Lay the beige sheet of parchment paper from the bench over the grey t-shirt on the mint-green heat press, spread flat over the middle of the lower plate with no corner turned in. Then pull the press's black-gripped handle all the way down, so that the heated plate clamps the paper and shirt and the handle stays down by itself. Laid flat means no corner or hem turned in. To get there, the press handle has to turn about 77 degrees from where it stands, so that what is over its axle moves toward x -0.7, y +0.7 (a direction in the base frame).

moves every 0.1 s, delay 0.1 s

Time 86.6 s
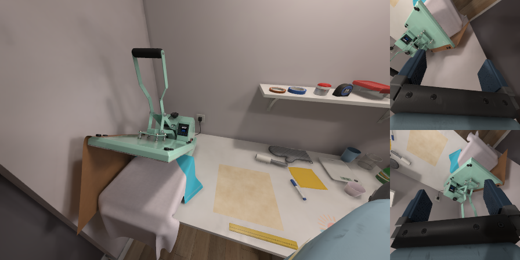C534 R511469320500600500413500451094e603462311 L425463309500600500413500451094e404450217

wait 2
R500501503
R500504507499498501500
R499507512498497502500
R499509516497497503500e503507508
R500512521497496504500e505509509
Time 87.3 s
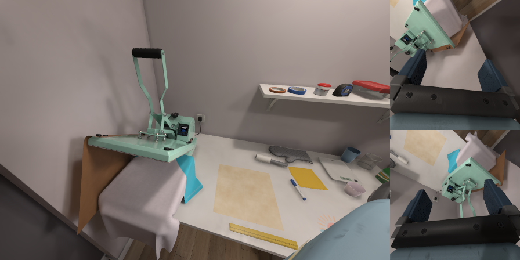C534 R511472325497600497415496447094e604464314 L425463309500600500413500451094e404450217

R500515524497494505500e506513513
R500519528496494506500e506515516
R500523533496493507500e508518517
R501527537496492507500e508521518
R502531539496492508500e509524519
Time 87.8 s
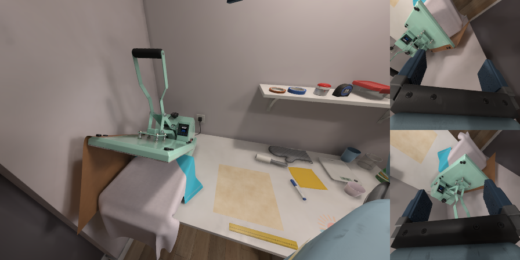C534 R511483342487598489424482438094e608473323 L425463309500600500413500451094e404450217

R503536542497492509500e511526519
R506542544497492509500e513529519
R508548545498492510500e514532518
R510554546499492511500e516535516
R514560546500492511500e517537514
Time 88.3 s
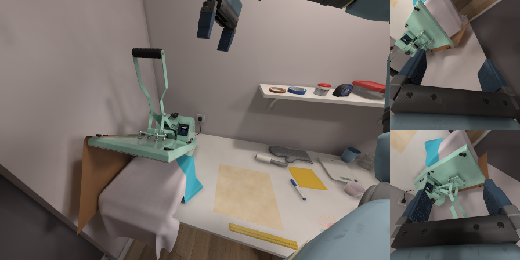C534 R515508366471594480440466428094e615490333 L425463309500600500413500451094e404450217

R518567545501492511500e518539512
R522574543502492511500e520542510
R527580540503492510500e521542506
R532586535505493509500e523543501
R538592530506493508500e525545497
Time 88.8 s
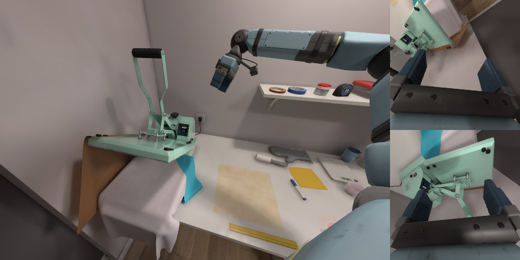C534 R528551389456587478459459418094e626513337 L425463309500600500413500451094e404450217

R544596524508493507500e525543493
R544594525514494503500e520535492
R536583536523496495500e509527498
R524565548530496490500
R516551552533494488500
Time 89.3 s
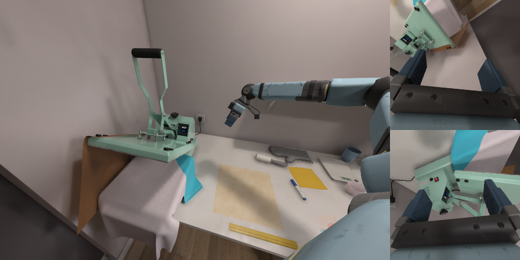C534 R548599409459591503470490405094e633531337 L425463309500600500413500451094e403450217

R514544550534490488500e489511511
R512540546534486488500e490514510
R509537540533482488500e489514510
R503534533532478488500e489516510
R497532526530474488500e490519509 L500500500
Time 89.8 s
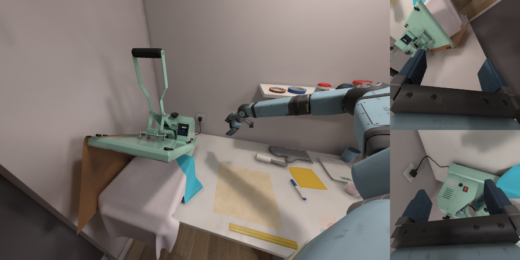C534 R554624433469580551509556418094e627539342 L425463309500600500413500451094e403450217

R491533516527471489500e489518509
R488533506525468489500e489519508 Le500502501
R486526501525465488500e492519505
R487513501526463486500e496515502
R489503501527463484500e498510501
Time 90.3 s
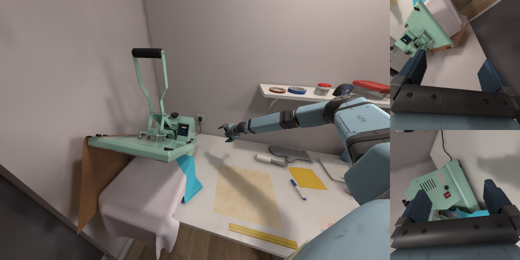C534 R549637436451563560559575470094e622548346 L425463309500600500413500451094e403450217

R489500498527463483500e499509500
R488502493527462482500e500510499
R490506489526462481500e501511498
R492511486525462481500e500513499
R496516483524461481500e500514499
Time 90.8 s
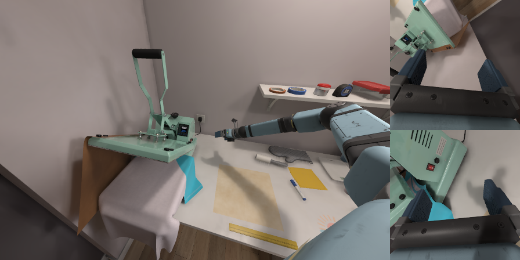C534 R543640432431557546572542555094e622554346 L425463309500600500413500451094e403450217

R499518481523462482500
R504520480521463483500
R508521479519464483500e500511499
R511523479518465483500e501512498
R516525480516466483500e501510497
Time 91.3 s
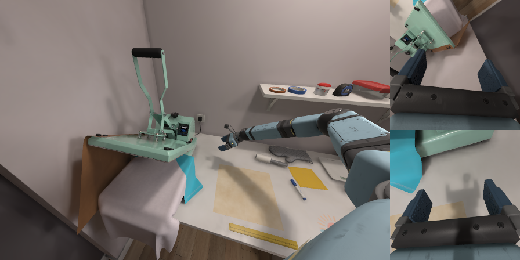C534 R546651420429568519519493598094e623559344 L425462309500600500413500451094e404450217

R519525482514467484500e500509498
R522524483512468485500e500509498
R523523484510470485500e501509497
R526521485508471486500e500509499
R527520486506473487500e500507499
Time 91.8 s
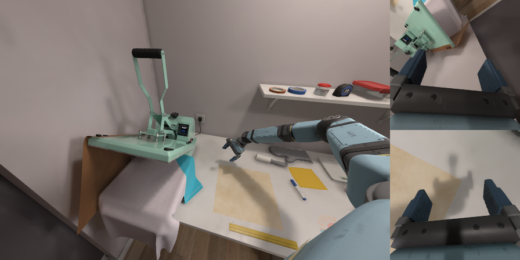C534 R559664411447585497455475585094e623565343 L425463309500600500413500451094e403450217

R527518488505475487500e501506497
R527516490504476488500e500506498
R527514492503478489500e500506498
R526512493503480489500e501506498
R524511494502482490500e501505498
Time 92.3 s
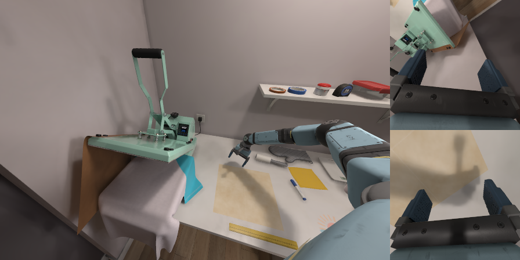C534 R575674405474595485416485551094e624568342 L425463309500600500413500451094e403450217

R522509495501485491500e501504498
R520507496500487492500e500504499
R518505496499488493500e500503499
R515505497499490494500e500503498
R513503498500492495500
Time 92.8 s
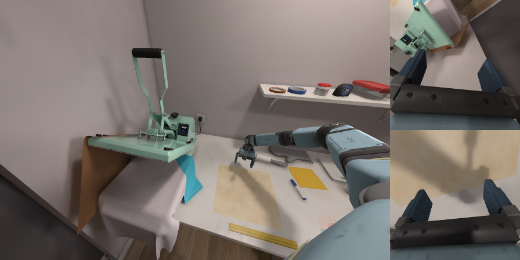C534 R585677403490598480405496531094e624570341 L425463309500600500413500451094e403450217

R510502498500494497500
R506502499500496498500
R503501500
hold
hold
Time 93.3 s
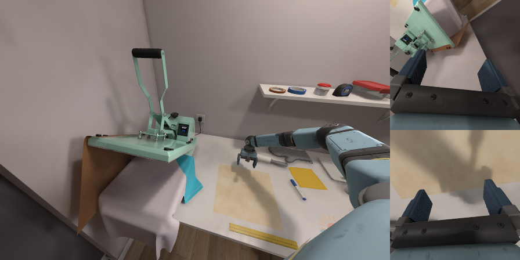C534 R588678403494598480403500525094e624570341 L425463309500600500413500451094e403450217

R500502500500500500486
R500511498
R500520497
R501526497500500499500
R500528496
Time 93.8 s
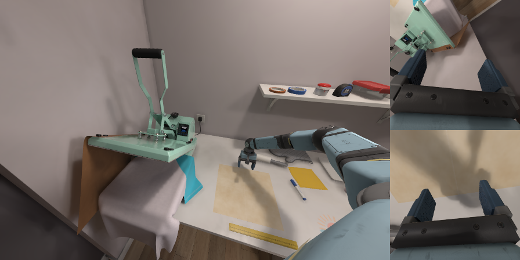C534 R588685402495598480403500525080e621575341 L425463309500600500413500451094e403450217

R500526496500499500500
R500522498
R501516499
R500511499
hold
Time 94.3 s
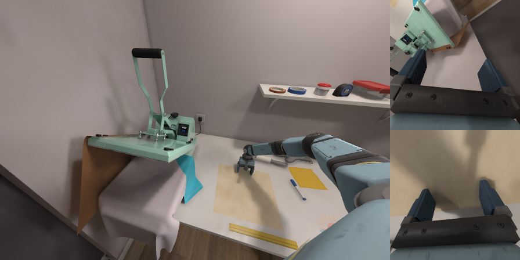C534 R588696400495598480403500524080e616582342 L425463309500600500413500451094e403450217

R500501500
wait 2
R500503500
R500504500
R500505500
hold
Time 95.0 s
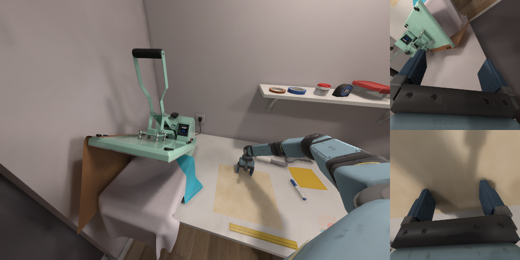C534 R588696401495598480403500524080e615583342 L425463309500600500413500451094e404450217

hold
R500504500498500500490
R500503500497500500490
R500503500497500500490
R501502499497500500490
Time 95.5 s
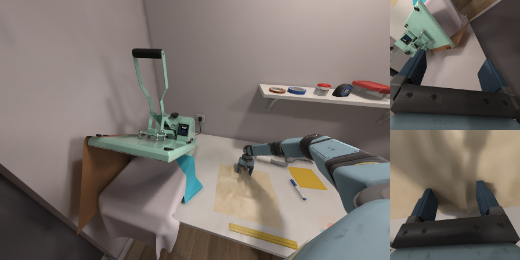C534 R588696401495597478403500524070e614583342 L425463309500600500413500451094e403450217

R501502499497500501490
R500502500497500501490
R500503500497500500490
R500503500497500500490
R500503500497500501490
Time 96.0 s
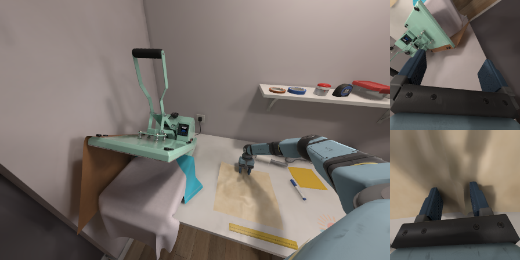C534 R588696401493596473403500524049e613584343 L425463309500600500413500451094e404450217

R500503499497500501490
R501503499497500500490
R500503499497500500490
R500503499497500501492
R500503499497500501490
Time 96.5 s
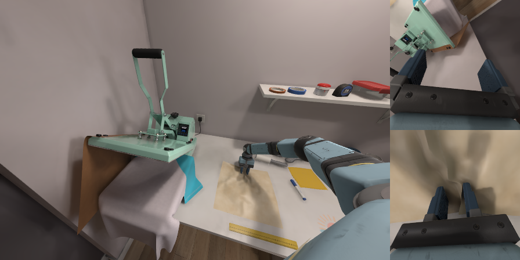C534 R588696401492595469403500525023e611586343 L425463309500600500413500451094e403450217

R500503499497500500492
R500503500497500500490
hold
R501503499497500501495
R501502499497500501495
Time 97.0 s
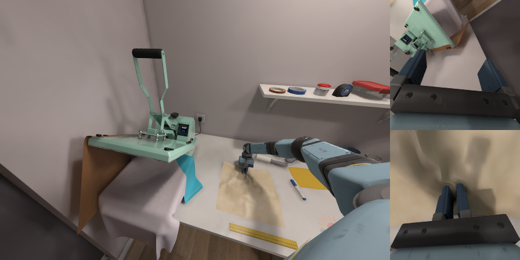C534 R589696401491593464403500525005e608587344 L425463309500600500413500451094e403450217

R500503499497500500500
hold
R500503499
hold
hold
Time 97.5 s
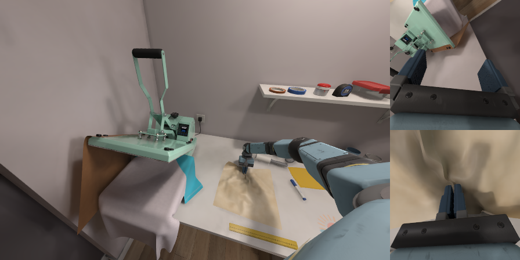C534 R588695401491592462403501525003e607588344 L425463309500600500413500451094e403450217

hold
hold
R500493498499499501500
R500483497497499501500
R500474498496500501500
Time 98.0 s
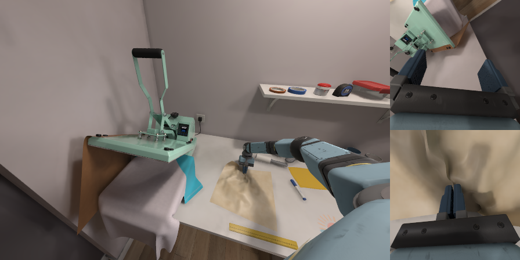C534 R588691400490591460403500524002e609585343 L425463309500600500413500451094e403450217

R499469498496501501500
R498467497496501501500
R497467496496501501500
R494465494496502501500
R489462493496504501500
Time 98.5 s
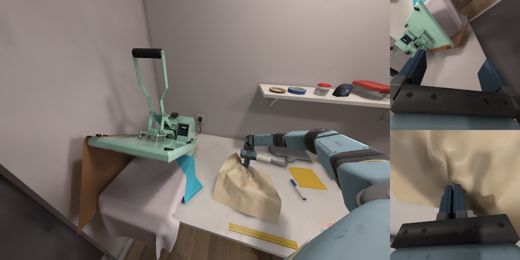C534 R587674398488588454403500526002e619574342 L425463309500600500413500451094e403450217

R486461491495505502500
R484460490495505502500
R483459490496506502500e516479494
R484460490496506502500e514480495
R486463491495505502500
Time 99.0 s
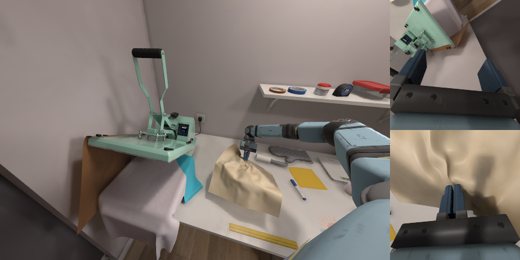C534 R578651393480584450407500536002e629563339 L425463309500600500413500451094e403450217

R488470492496504501500
R492483495498503501500
hold
R500500500499500500500
hold
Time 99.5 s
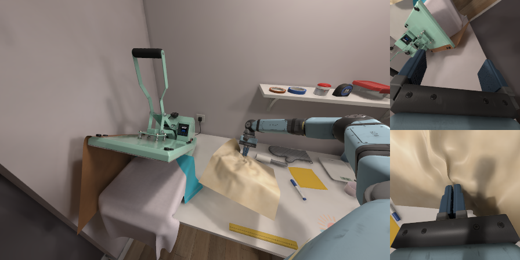C534 R575642391477582447408500540002e631560338 L425463309500600500413500451094e403450217

hold
hold
hold
hold
hold
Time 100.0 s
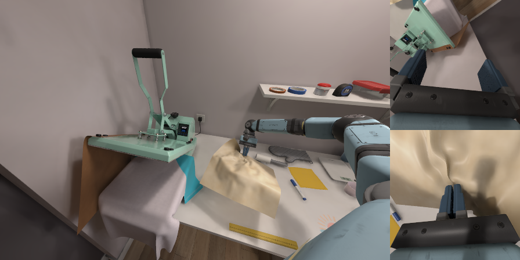C534 R575643391477582447408500540002e631560338 L425463309500600500413500451094e403450217

hold
hold
hold
hold
hold
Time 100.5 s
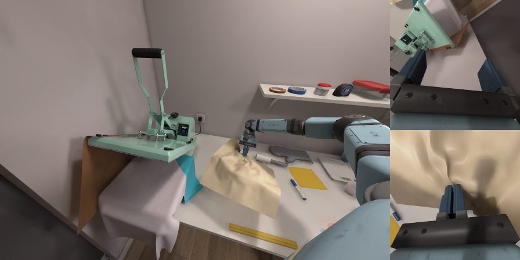C534 R575643391477582447408500540002e631560338 L425463309500600500413500451094e403450217

hold
hold
hold
hold
hold
hold
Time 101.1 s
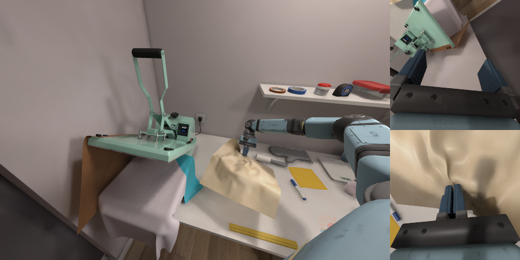C534 R575643391477582447408500540002e631560338 L425463309500600500413500451094e403450217

hold
hold
R497499489500506500500
R494498477500512500500
R493497469500515500500
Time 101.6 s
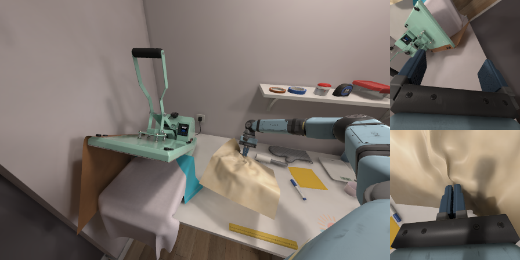C535 R574642387474582449411501546002e635559334 L425463309500600500413500451094e403450217

R491496465500516500500
R491496464500517501500
R490497465500518501500
R486497465500518500500
R481497465499517500500
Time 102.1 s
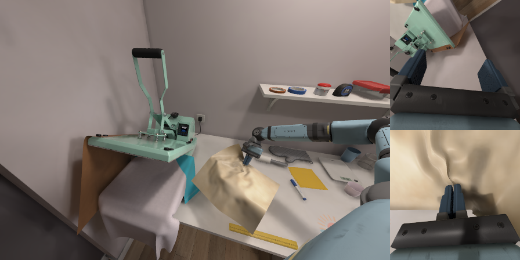C534 R568641368459582460430500571002e647552322 L425463309500600500413500451094e403450217

R471498466499516501500
R462499468500515501500
R458500469500514500500
R458500470500514500500
R458500469500514500500
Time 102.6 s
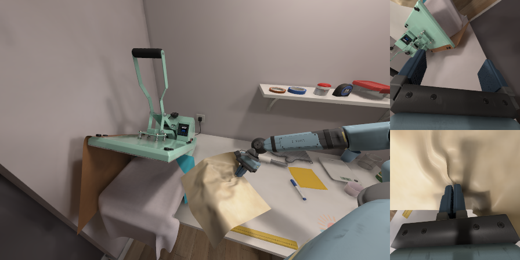C534 R549640350449582474454500589002e649552321 L425463309500600500413500451094e403450217

R458500470500514500500e489508513
R458501474500515501500e485509517
R457502479500516501500e480514520
R457505487499517500500e478521521
R458506494499518500500e474525521
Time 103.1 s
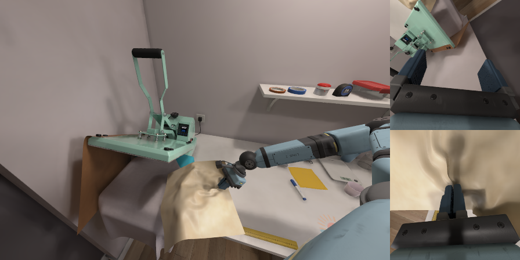C534 R526641336444582489481500598002e639560331 L425463309500600500413500451094e403450217

R459506498500518500500
R459507499501518500500
R459508500500517500500
R461508503500515500500
R464509509500511500500
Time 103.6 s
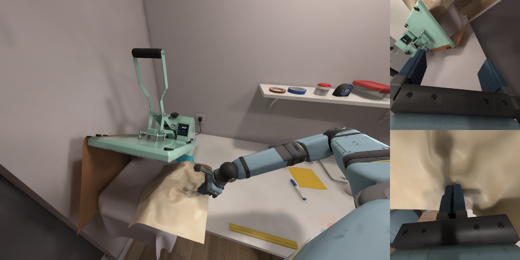C534 R502645335443582507514501599002e622578340 L425463309500600500413500451094e403450217

R467510514500507501500e469520511
R469511516501505501500e471515511
R469511516501505500500
R469510517500505500500
R470510517500504500500
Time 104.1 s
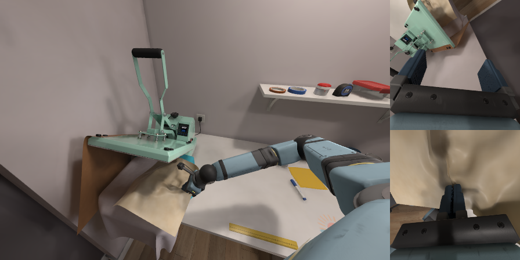C534 R482651343444582515527501596002e604588345 L425463309500600500413500451094e403450217

R475509517500503500500
R481508518501503501500
R485508518501502501500
R487508518e485502504
R487507519500501500500e485500505
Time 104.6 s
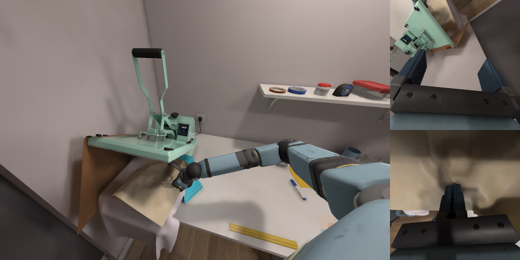C534 R471656353445581518531500595002e593592347 L425463309500600500413500451094e403450217

R488508518500502501500e486501504
R489508515
R492508514
R494507510
R496506507500501500500
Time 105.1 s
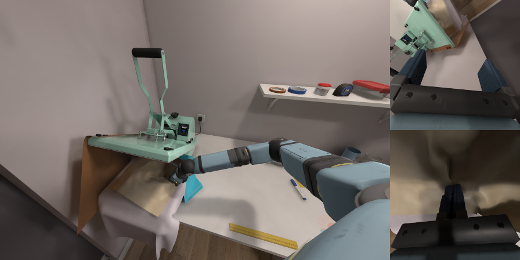C534 R466661361444581519533501594002e587593349 L425463309500600500413500451094e403450217

R498504504
hold
R500502501
hold
R500502500500500500509
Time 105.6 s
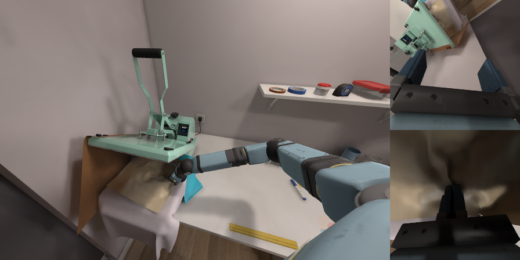C534 R465661363444581519534501594002e586593349 L425463309500600500413500451094e403450217

R500502500
R500503501501500500517
R500503501
R501503501500500500512
hold
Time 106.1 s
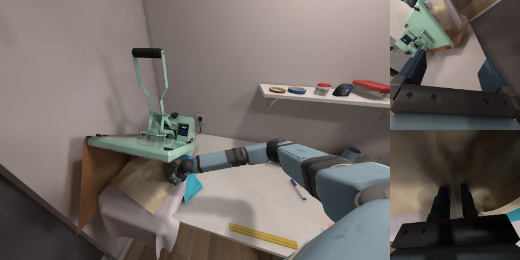C534 R465661363444581520534500594032e586593349 L425462309500600500413500451094e403450217

R500503501500499499512
R501503501
R501503501500500500511
hold
R500503501499500500512
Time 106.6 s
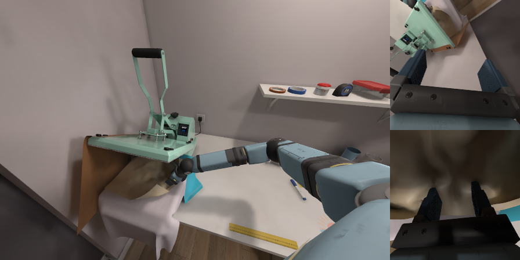C534 R465661364444581520533500594056e586593349 L425462309500600500413500451094e403450217

hold
R501504502500500500512
hold
R501503501
hold
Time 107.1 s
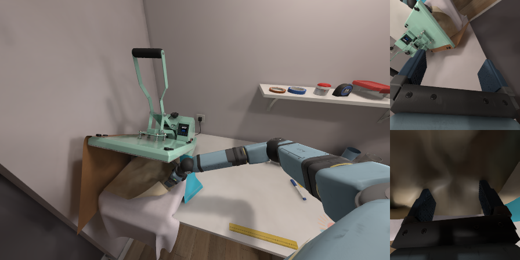C534 R465661364444580519533500594079e586593349 L425462309500600500413500451094e403450217

hold
hold
hold
hold
hold
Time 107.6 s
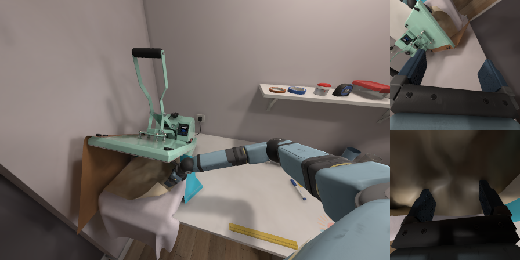C534 R465661364444580519533500594079e586593349 L425462309500600500413500451094e403450217

hold
hold
hold
hold
hold
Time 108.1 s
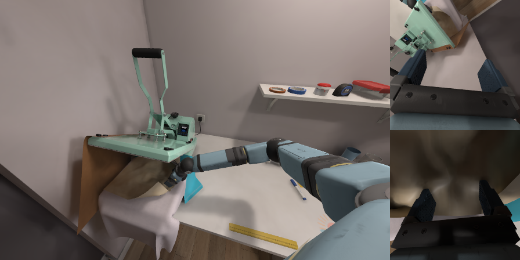C534 R465661364444580519533500594079e586593349 L425462309500600500413500451094e403450217

hold
hold
hold
hold
hold
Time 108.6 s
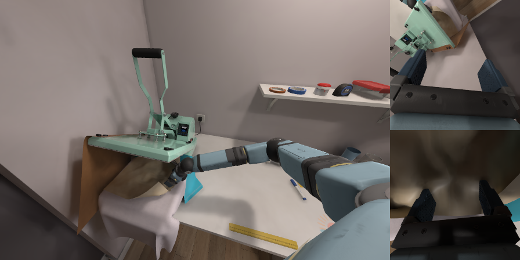C534 R465661364444580519533500594079e586593349 L425462309500600500413500451094e403450217

hold
hold
hold
hold
hold
hold
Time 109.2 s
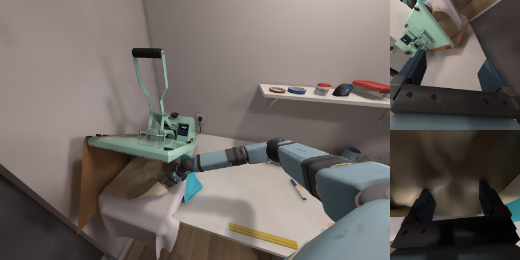C534 R465661364444580519533500594079e586593349 L425462309500600500413500451094e403450217

hold
hold
hold
hold
hold
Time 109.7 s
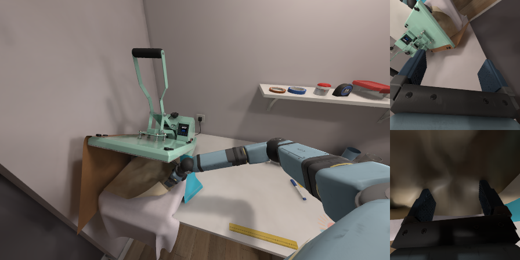C534 R465661364444580519533500594079e586593349 L425462309500600500413500451094e403450217

hold
hold
hold
hold
hold
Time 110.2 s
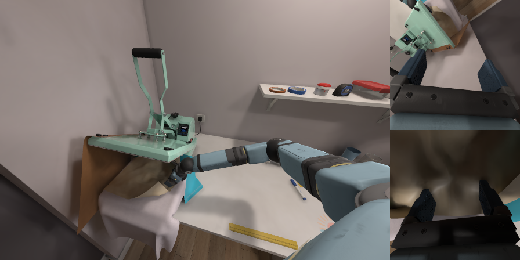C534 R465661364444580519533500594079e586593349 L425462309500600500413500451094e403450217

hold
hold
hold
hold
hold
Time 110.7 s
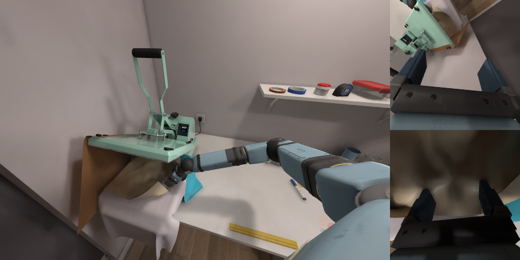C534 R465661364444580519533500594079e586593349 L425462309500600500413500451094e403450217

hold
hold
hold
hold
hold
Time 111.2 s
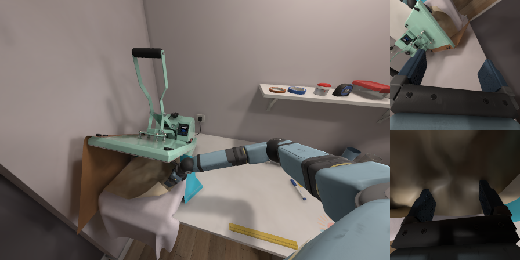C534 R465661364444580519533500594079e586593349 L425462309500600500413500451094e403450217

hold
hold
hold
hold
hold
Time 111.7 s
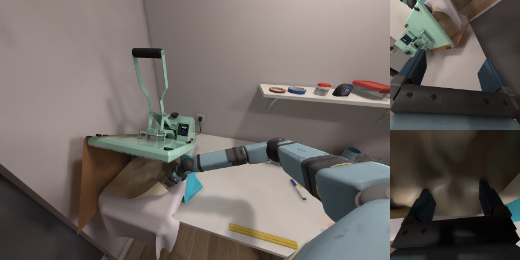C534 R465661364444580519533500594079e586593349 L425462309500600500413500451094e403450217

hold
hold
hold
hold
hold
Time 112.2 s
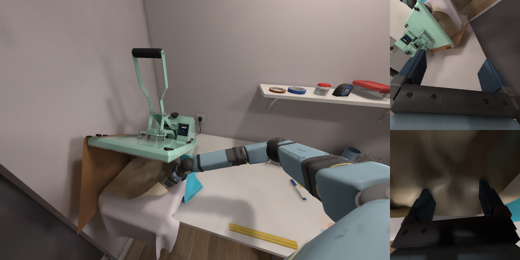C534 R465661364444580519533500594079e586593349 L425462309500600500413500451094e403450217

hold
hold
hold
hold
hold
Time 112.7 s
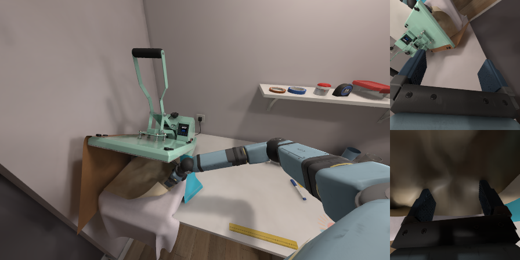C534 R465661364444580519533500594079e586593349 L425462309500600500413500451094e403450217

hold
hold
hold
hold
hold
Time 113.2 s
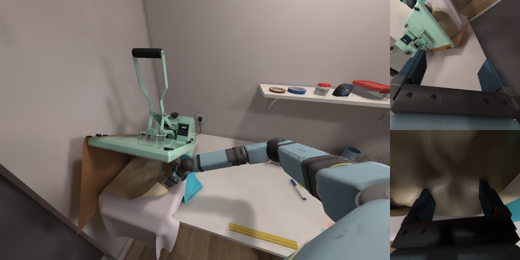C534 R465661364444580519533500594079e586593349 L425462309500600500413500451094e403450217

hold
hold
hold
R501499500501500499500
R501494499503500498500
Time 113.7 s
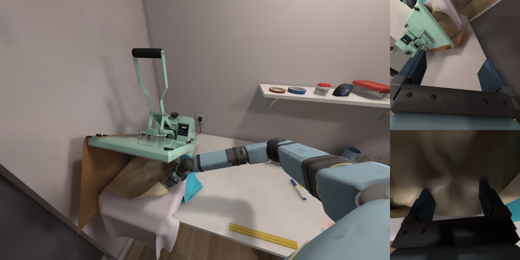C534 R466661364445581520533499594079e586592349 L425463309500600500413500451094e403450217

R499491498506500497500
R499490498508500496500
R499493498
hold
hold
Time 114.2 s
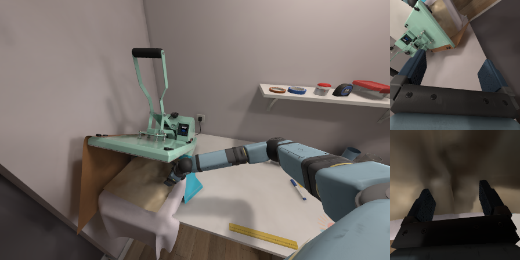C534 R465657364448581527533490594079e586592349 L425462309500600500413500451094e403450217

hold
hold
hold
hold
hold
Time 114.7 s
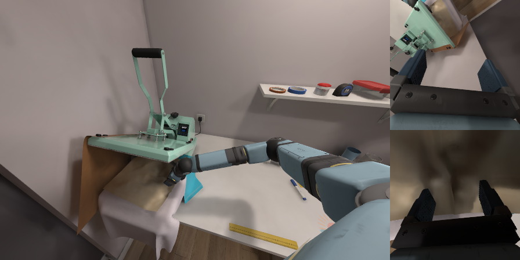C534 R465657363448581527533490594079e586592349 L425462309500600500413500451094e403450217

hold
R501496499504501498500
R501491497509501495500
R501488495511500493500
R503486494512500493500
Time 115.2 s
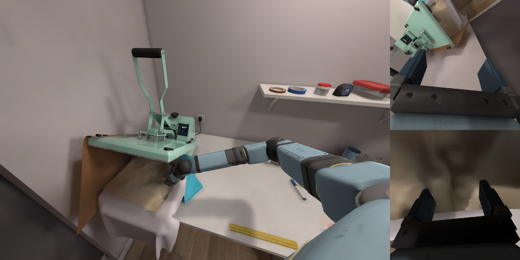C534 R466654362453581536532478592079e584592349 L425463309500600500413500451094e403450217

R514488490508501495500e507493502
R527492486501501497500
R535495484497501499500
R540497483494500501500
R543496483492500502500
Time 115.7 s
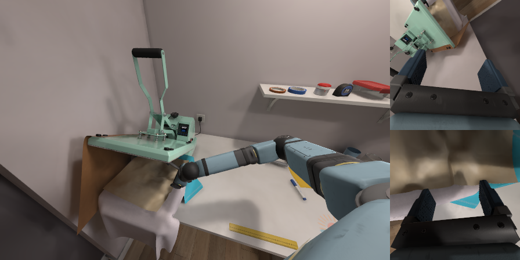C534 R483649354457582537532476592079e597588348 L425463309500600500413500451094e403450217

R545496483491500503500
R546494486491500504500e548477486
R546493488491500503500e546472485
R539493491492500503500
R531495493493500502500
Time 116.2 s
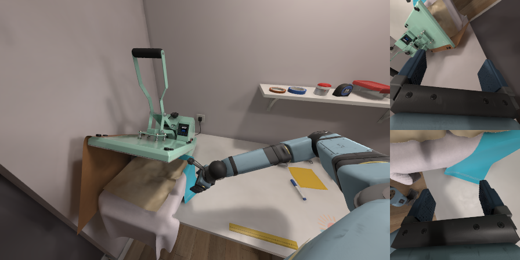C534 R505646347452584525534491594079e622576339 L425463309500600500413500451094e403450217

R517497496496500501500
hold
hold
hold
L503506511504498497500e491507508
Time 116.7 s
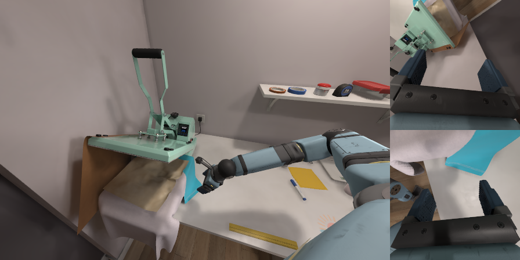C534 R510645346451585522534495594079e627574337 L425463309500600500413500451094e403450217

R501500500 L506512524508495494500e481515517
L505516533510493492500e477519522
L506518537511492491500e476520523
L507518537511492491500e477522523
L509517537512492491500e483519520
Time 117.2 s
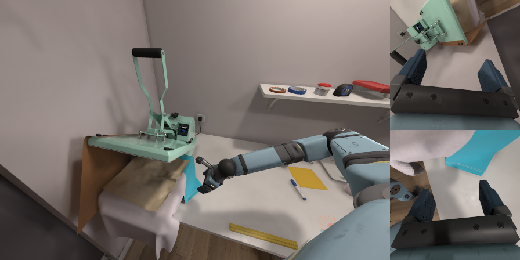C534 R510645346452585522534495594079e627573337 L429471326513597519422522442094e392460228

L509517537513492490500e490514515
R500500500 L508517537512492490500e494511512
L508517537512492491500e495510512
L508517538513492491500e496509512
L508517538513492491500e497510512
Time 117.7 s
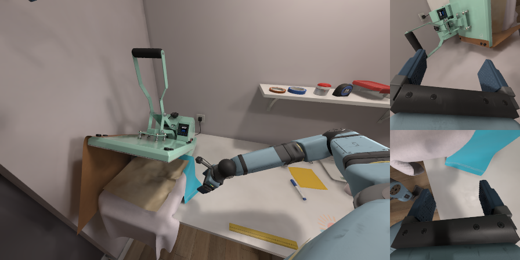C534 R510645346451585522534495594079e627573337 L433481347525587543437548439094e388466236

L507517537512492491500e498510513
L507517537512492490500e500510514
L507516537512491490500
L507517538512491491500
L507516538513492491500
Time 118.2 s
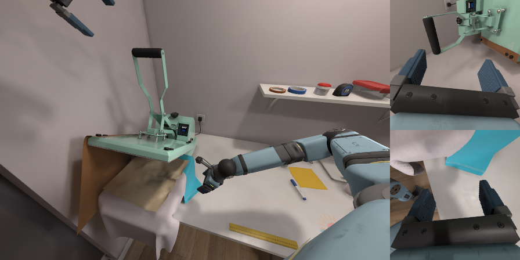C534 R510645346452585522534495594079e627573337 L437490368530569565458571444094e389472245

R500500500 L506516537513492491500
L506516536512492491500e510506517
L506516537512492491500
L507516537513492491500
L507517538512492491500
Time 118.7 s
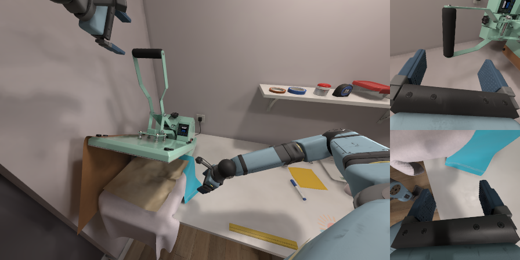C534 R510645346451585522534495594079e627574337 L440499389529547584480588458094e394478255

L507517540511492492500
L508517540508494495500
L510515538504497498500
L510514537
L509513535
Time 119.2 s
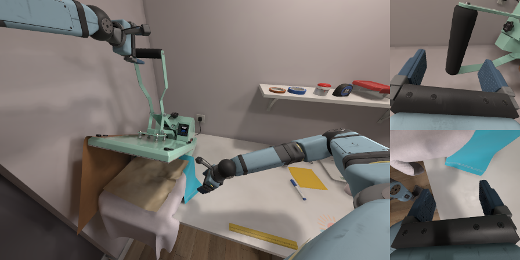C534 R510645346452585522534495594079e627574337 L445508410525535590491594467094e406490272

L508511530
L507509524
L506507518
L504505514
L502503508
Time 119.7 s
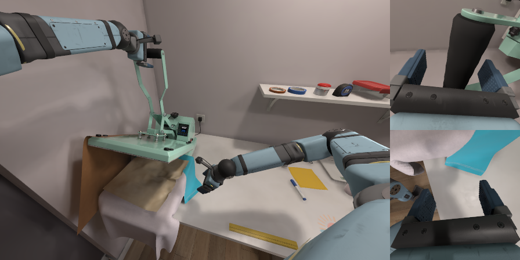C534 R510645346452585522534495594079e627574337 L449513422525535590491594467094e417506283

L500501503
hold
L500500499500500500460
L501500500500500500460
L500500501500500500460
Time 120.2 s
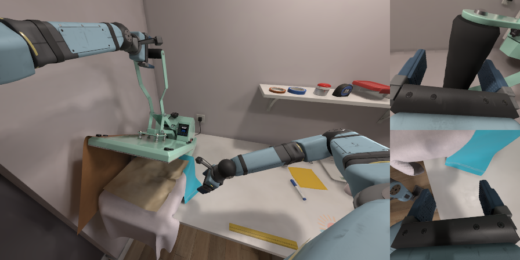C534 R510645346451585522534495594079e627574337 L449513423525534591491594467094e418507284

hold
hold
L500500499500500500460
L500500499500500500460
L500496501501500500463
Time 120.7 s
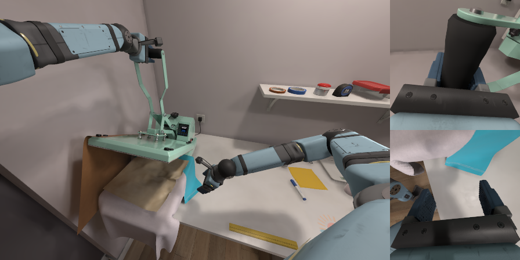C534 R510645346452585522534495594079e627574337 L449514423525535590491594466037e418507284

hold
hold
hold
L499497496e497490495
L497498489e488482489
L494501478
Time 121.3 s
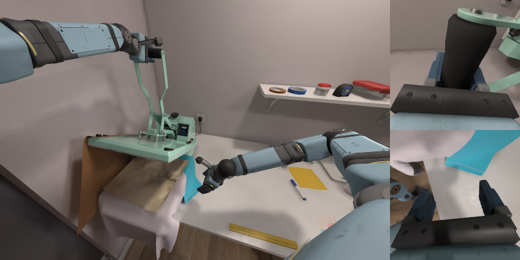C535 R510645346451585522534495594079e627573337 L449514422525534591491594467037e415503281

L491504467
L489509458
L488513453
L487518450
L487522450
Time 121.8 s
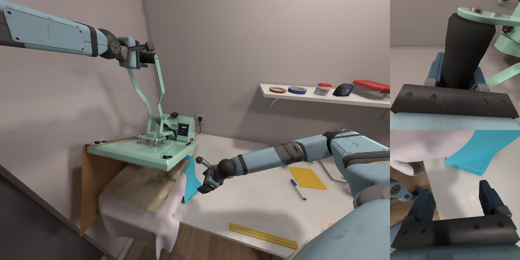C534 R510645346451585522534495594079e627573337 L443519403526531591492595470038e406480264

L488526452
L488529455e509471475
L488532457e496483479
L488536458e483493483
L489539461e472502487
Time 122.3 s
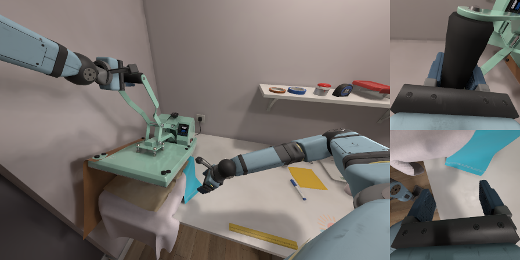C534 R510645346451585522534495594079e627574338 L436533377525531592492595470037e408465250

L490541464e469507491
L491543467e467512494
L491544469e466518498
L492546472e466522501
L492548474e467526504
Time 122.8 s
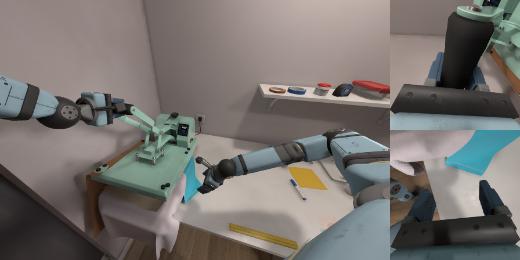C534 R510645346451585522534495594079e627573337 L430555357525531592492595470037e391472247

L493549476e469530506
L494550478e470534507
L494551481e472537509
L495552484e474541511
L496551487e478542511
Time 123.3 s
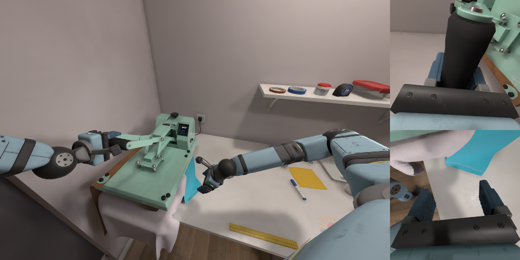C534 R510645346451585522534495594079e627573338 L426585343525531592491595470038e374493252

L497550490e479544508
L497546492e476548503
L498542494e477549499
L498538496e478549495
L498534497e483545494
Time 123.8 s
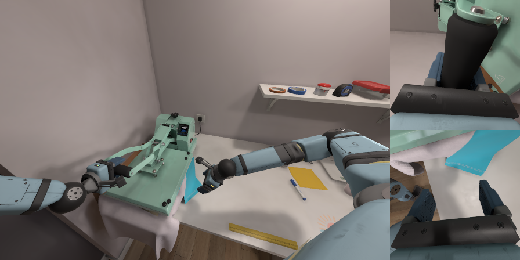C534 R510645346452585522534495594079e627573337 L425610338525533591492595469037e361522252

L499529498e486538493
L499530498e490537494
L499531499e492535494
L499532500e494535495
L499528501e497527497
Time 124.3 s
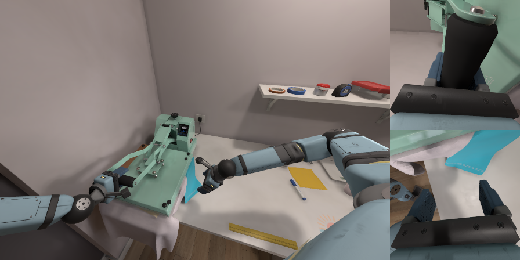C534 R510646346451585522534495594079e626574338 L425622339525532591491595469038e354542249

L499521501e499520498
L499512501e499511498
hold
L499495500
hold
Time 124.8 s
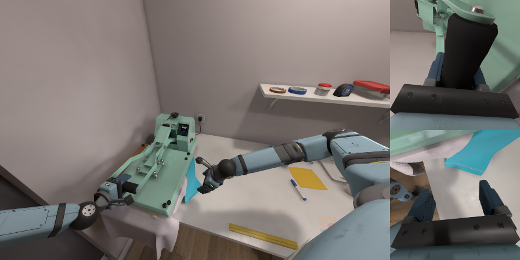C535 R510646346452585522534495594079e627574337 L426628338526533591491594468038e354549246

L499495500499500501540
L499495500499500501540
L499495499499500501540
L500499499499500500531
L500501501499500500500
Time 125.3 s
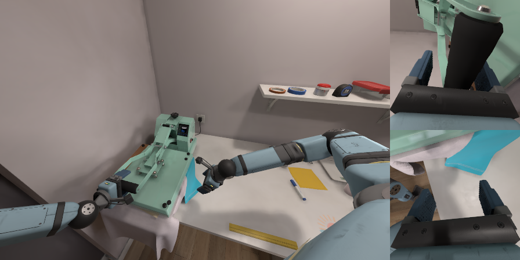C534 R510646346451585522534495594079e627574338 L425627338525534591491594468094e353548247

hold
L500499500
L499497494
L496495487
L494492479
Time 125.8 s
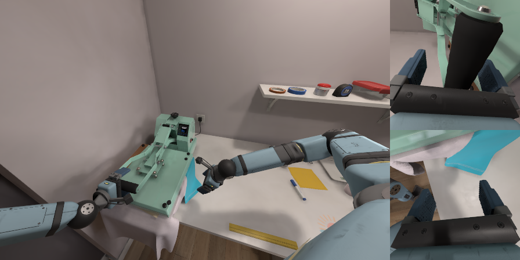C534 R510646346451585522534495594079e627574337 L424626335525534591491594467094e352547245

L492490473
Re500501500 L492487471e487488477
L492484471e487490474
L492482472e483498464
L492481472
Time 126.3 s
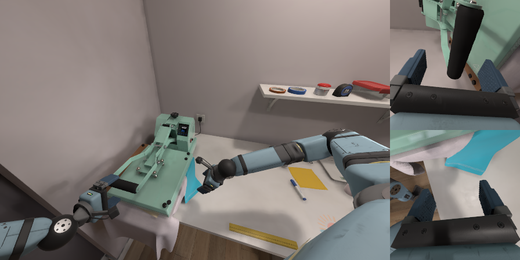C534 R510645346451585522534495594079e627574337 L420618320525534591491594467094e344542229

L493482476
L495486482
L497492490
hold
L500500500
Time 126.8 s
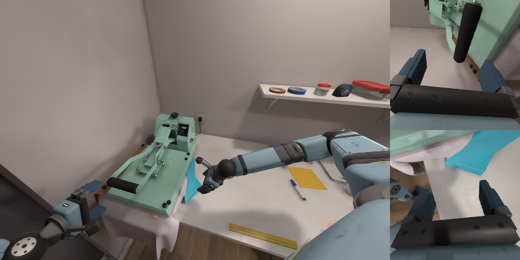C534 R510646346451585522534495594079e627574337 L417612311525534591491594467094e340538220

hold
L500500500
hold
hold
hold
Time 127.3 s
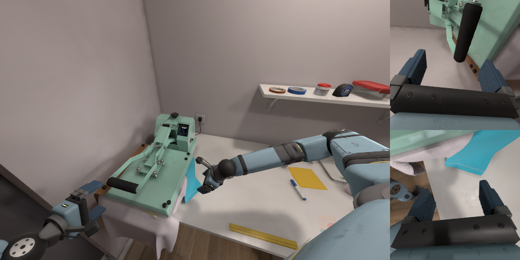C534 R510646346451585522534495594079e627574337 L418612311525534591491594467094e340539220

hold
hold
hold
hold
hold
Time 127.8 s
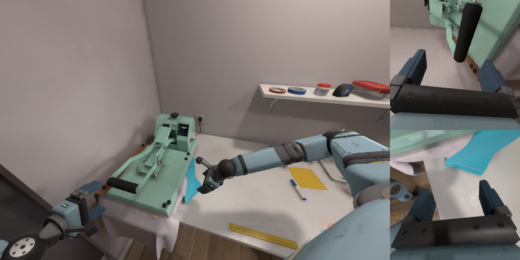C534 R510646346451585522534495594079e627574337 L417612311525534591491594467094e340539220

hold
hold
hold
hold
hold
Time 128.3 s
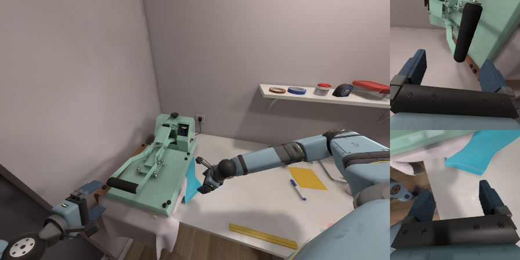C534 R510646346451585522534495594079e627574337 L417612311525534591491594467094e340539220

done
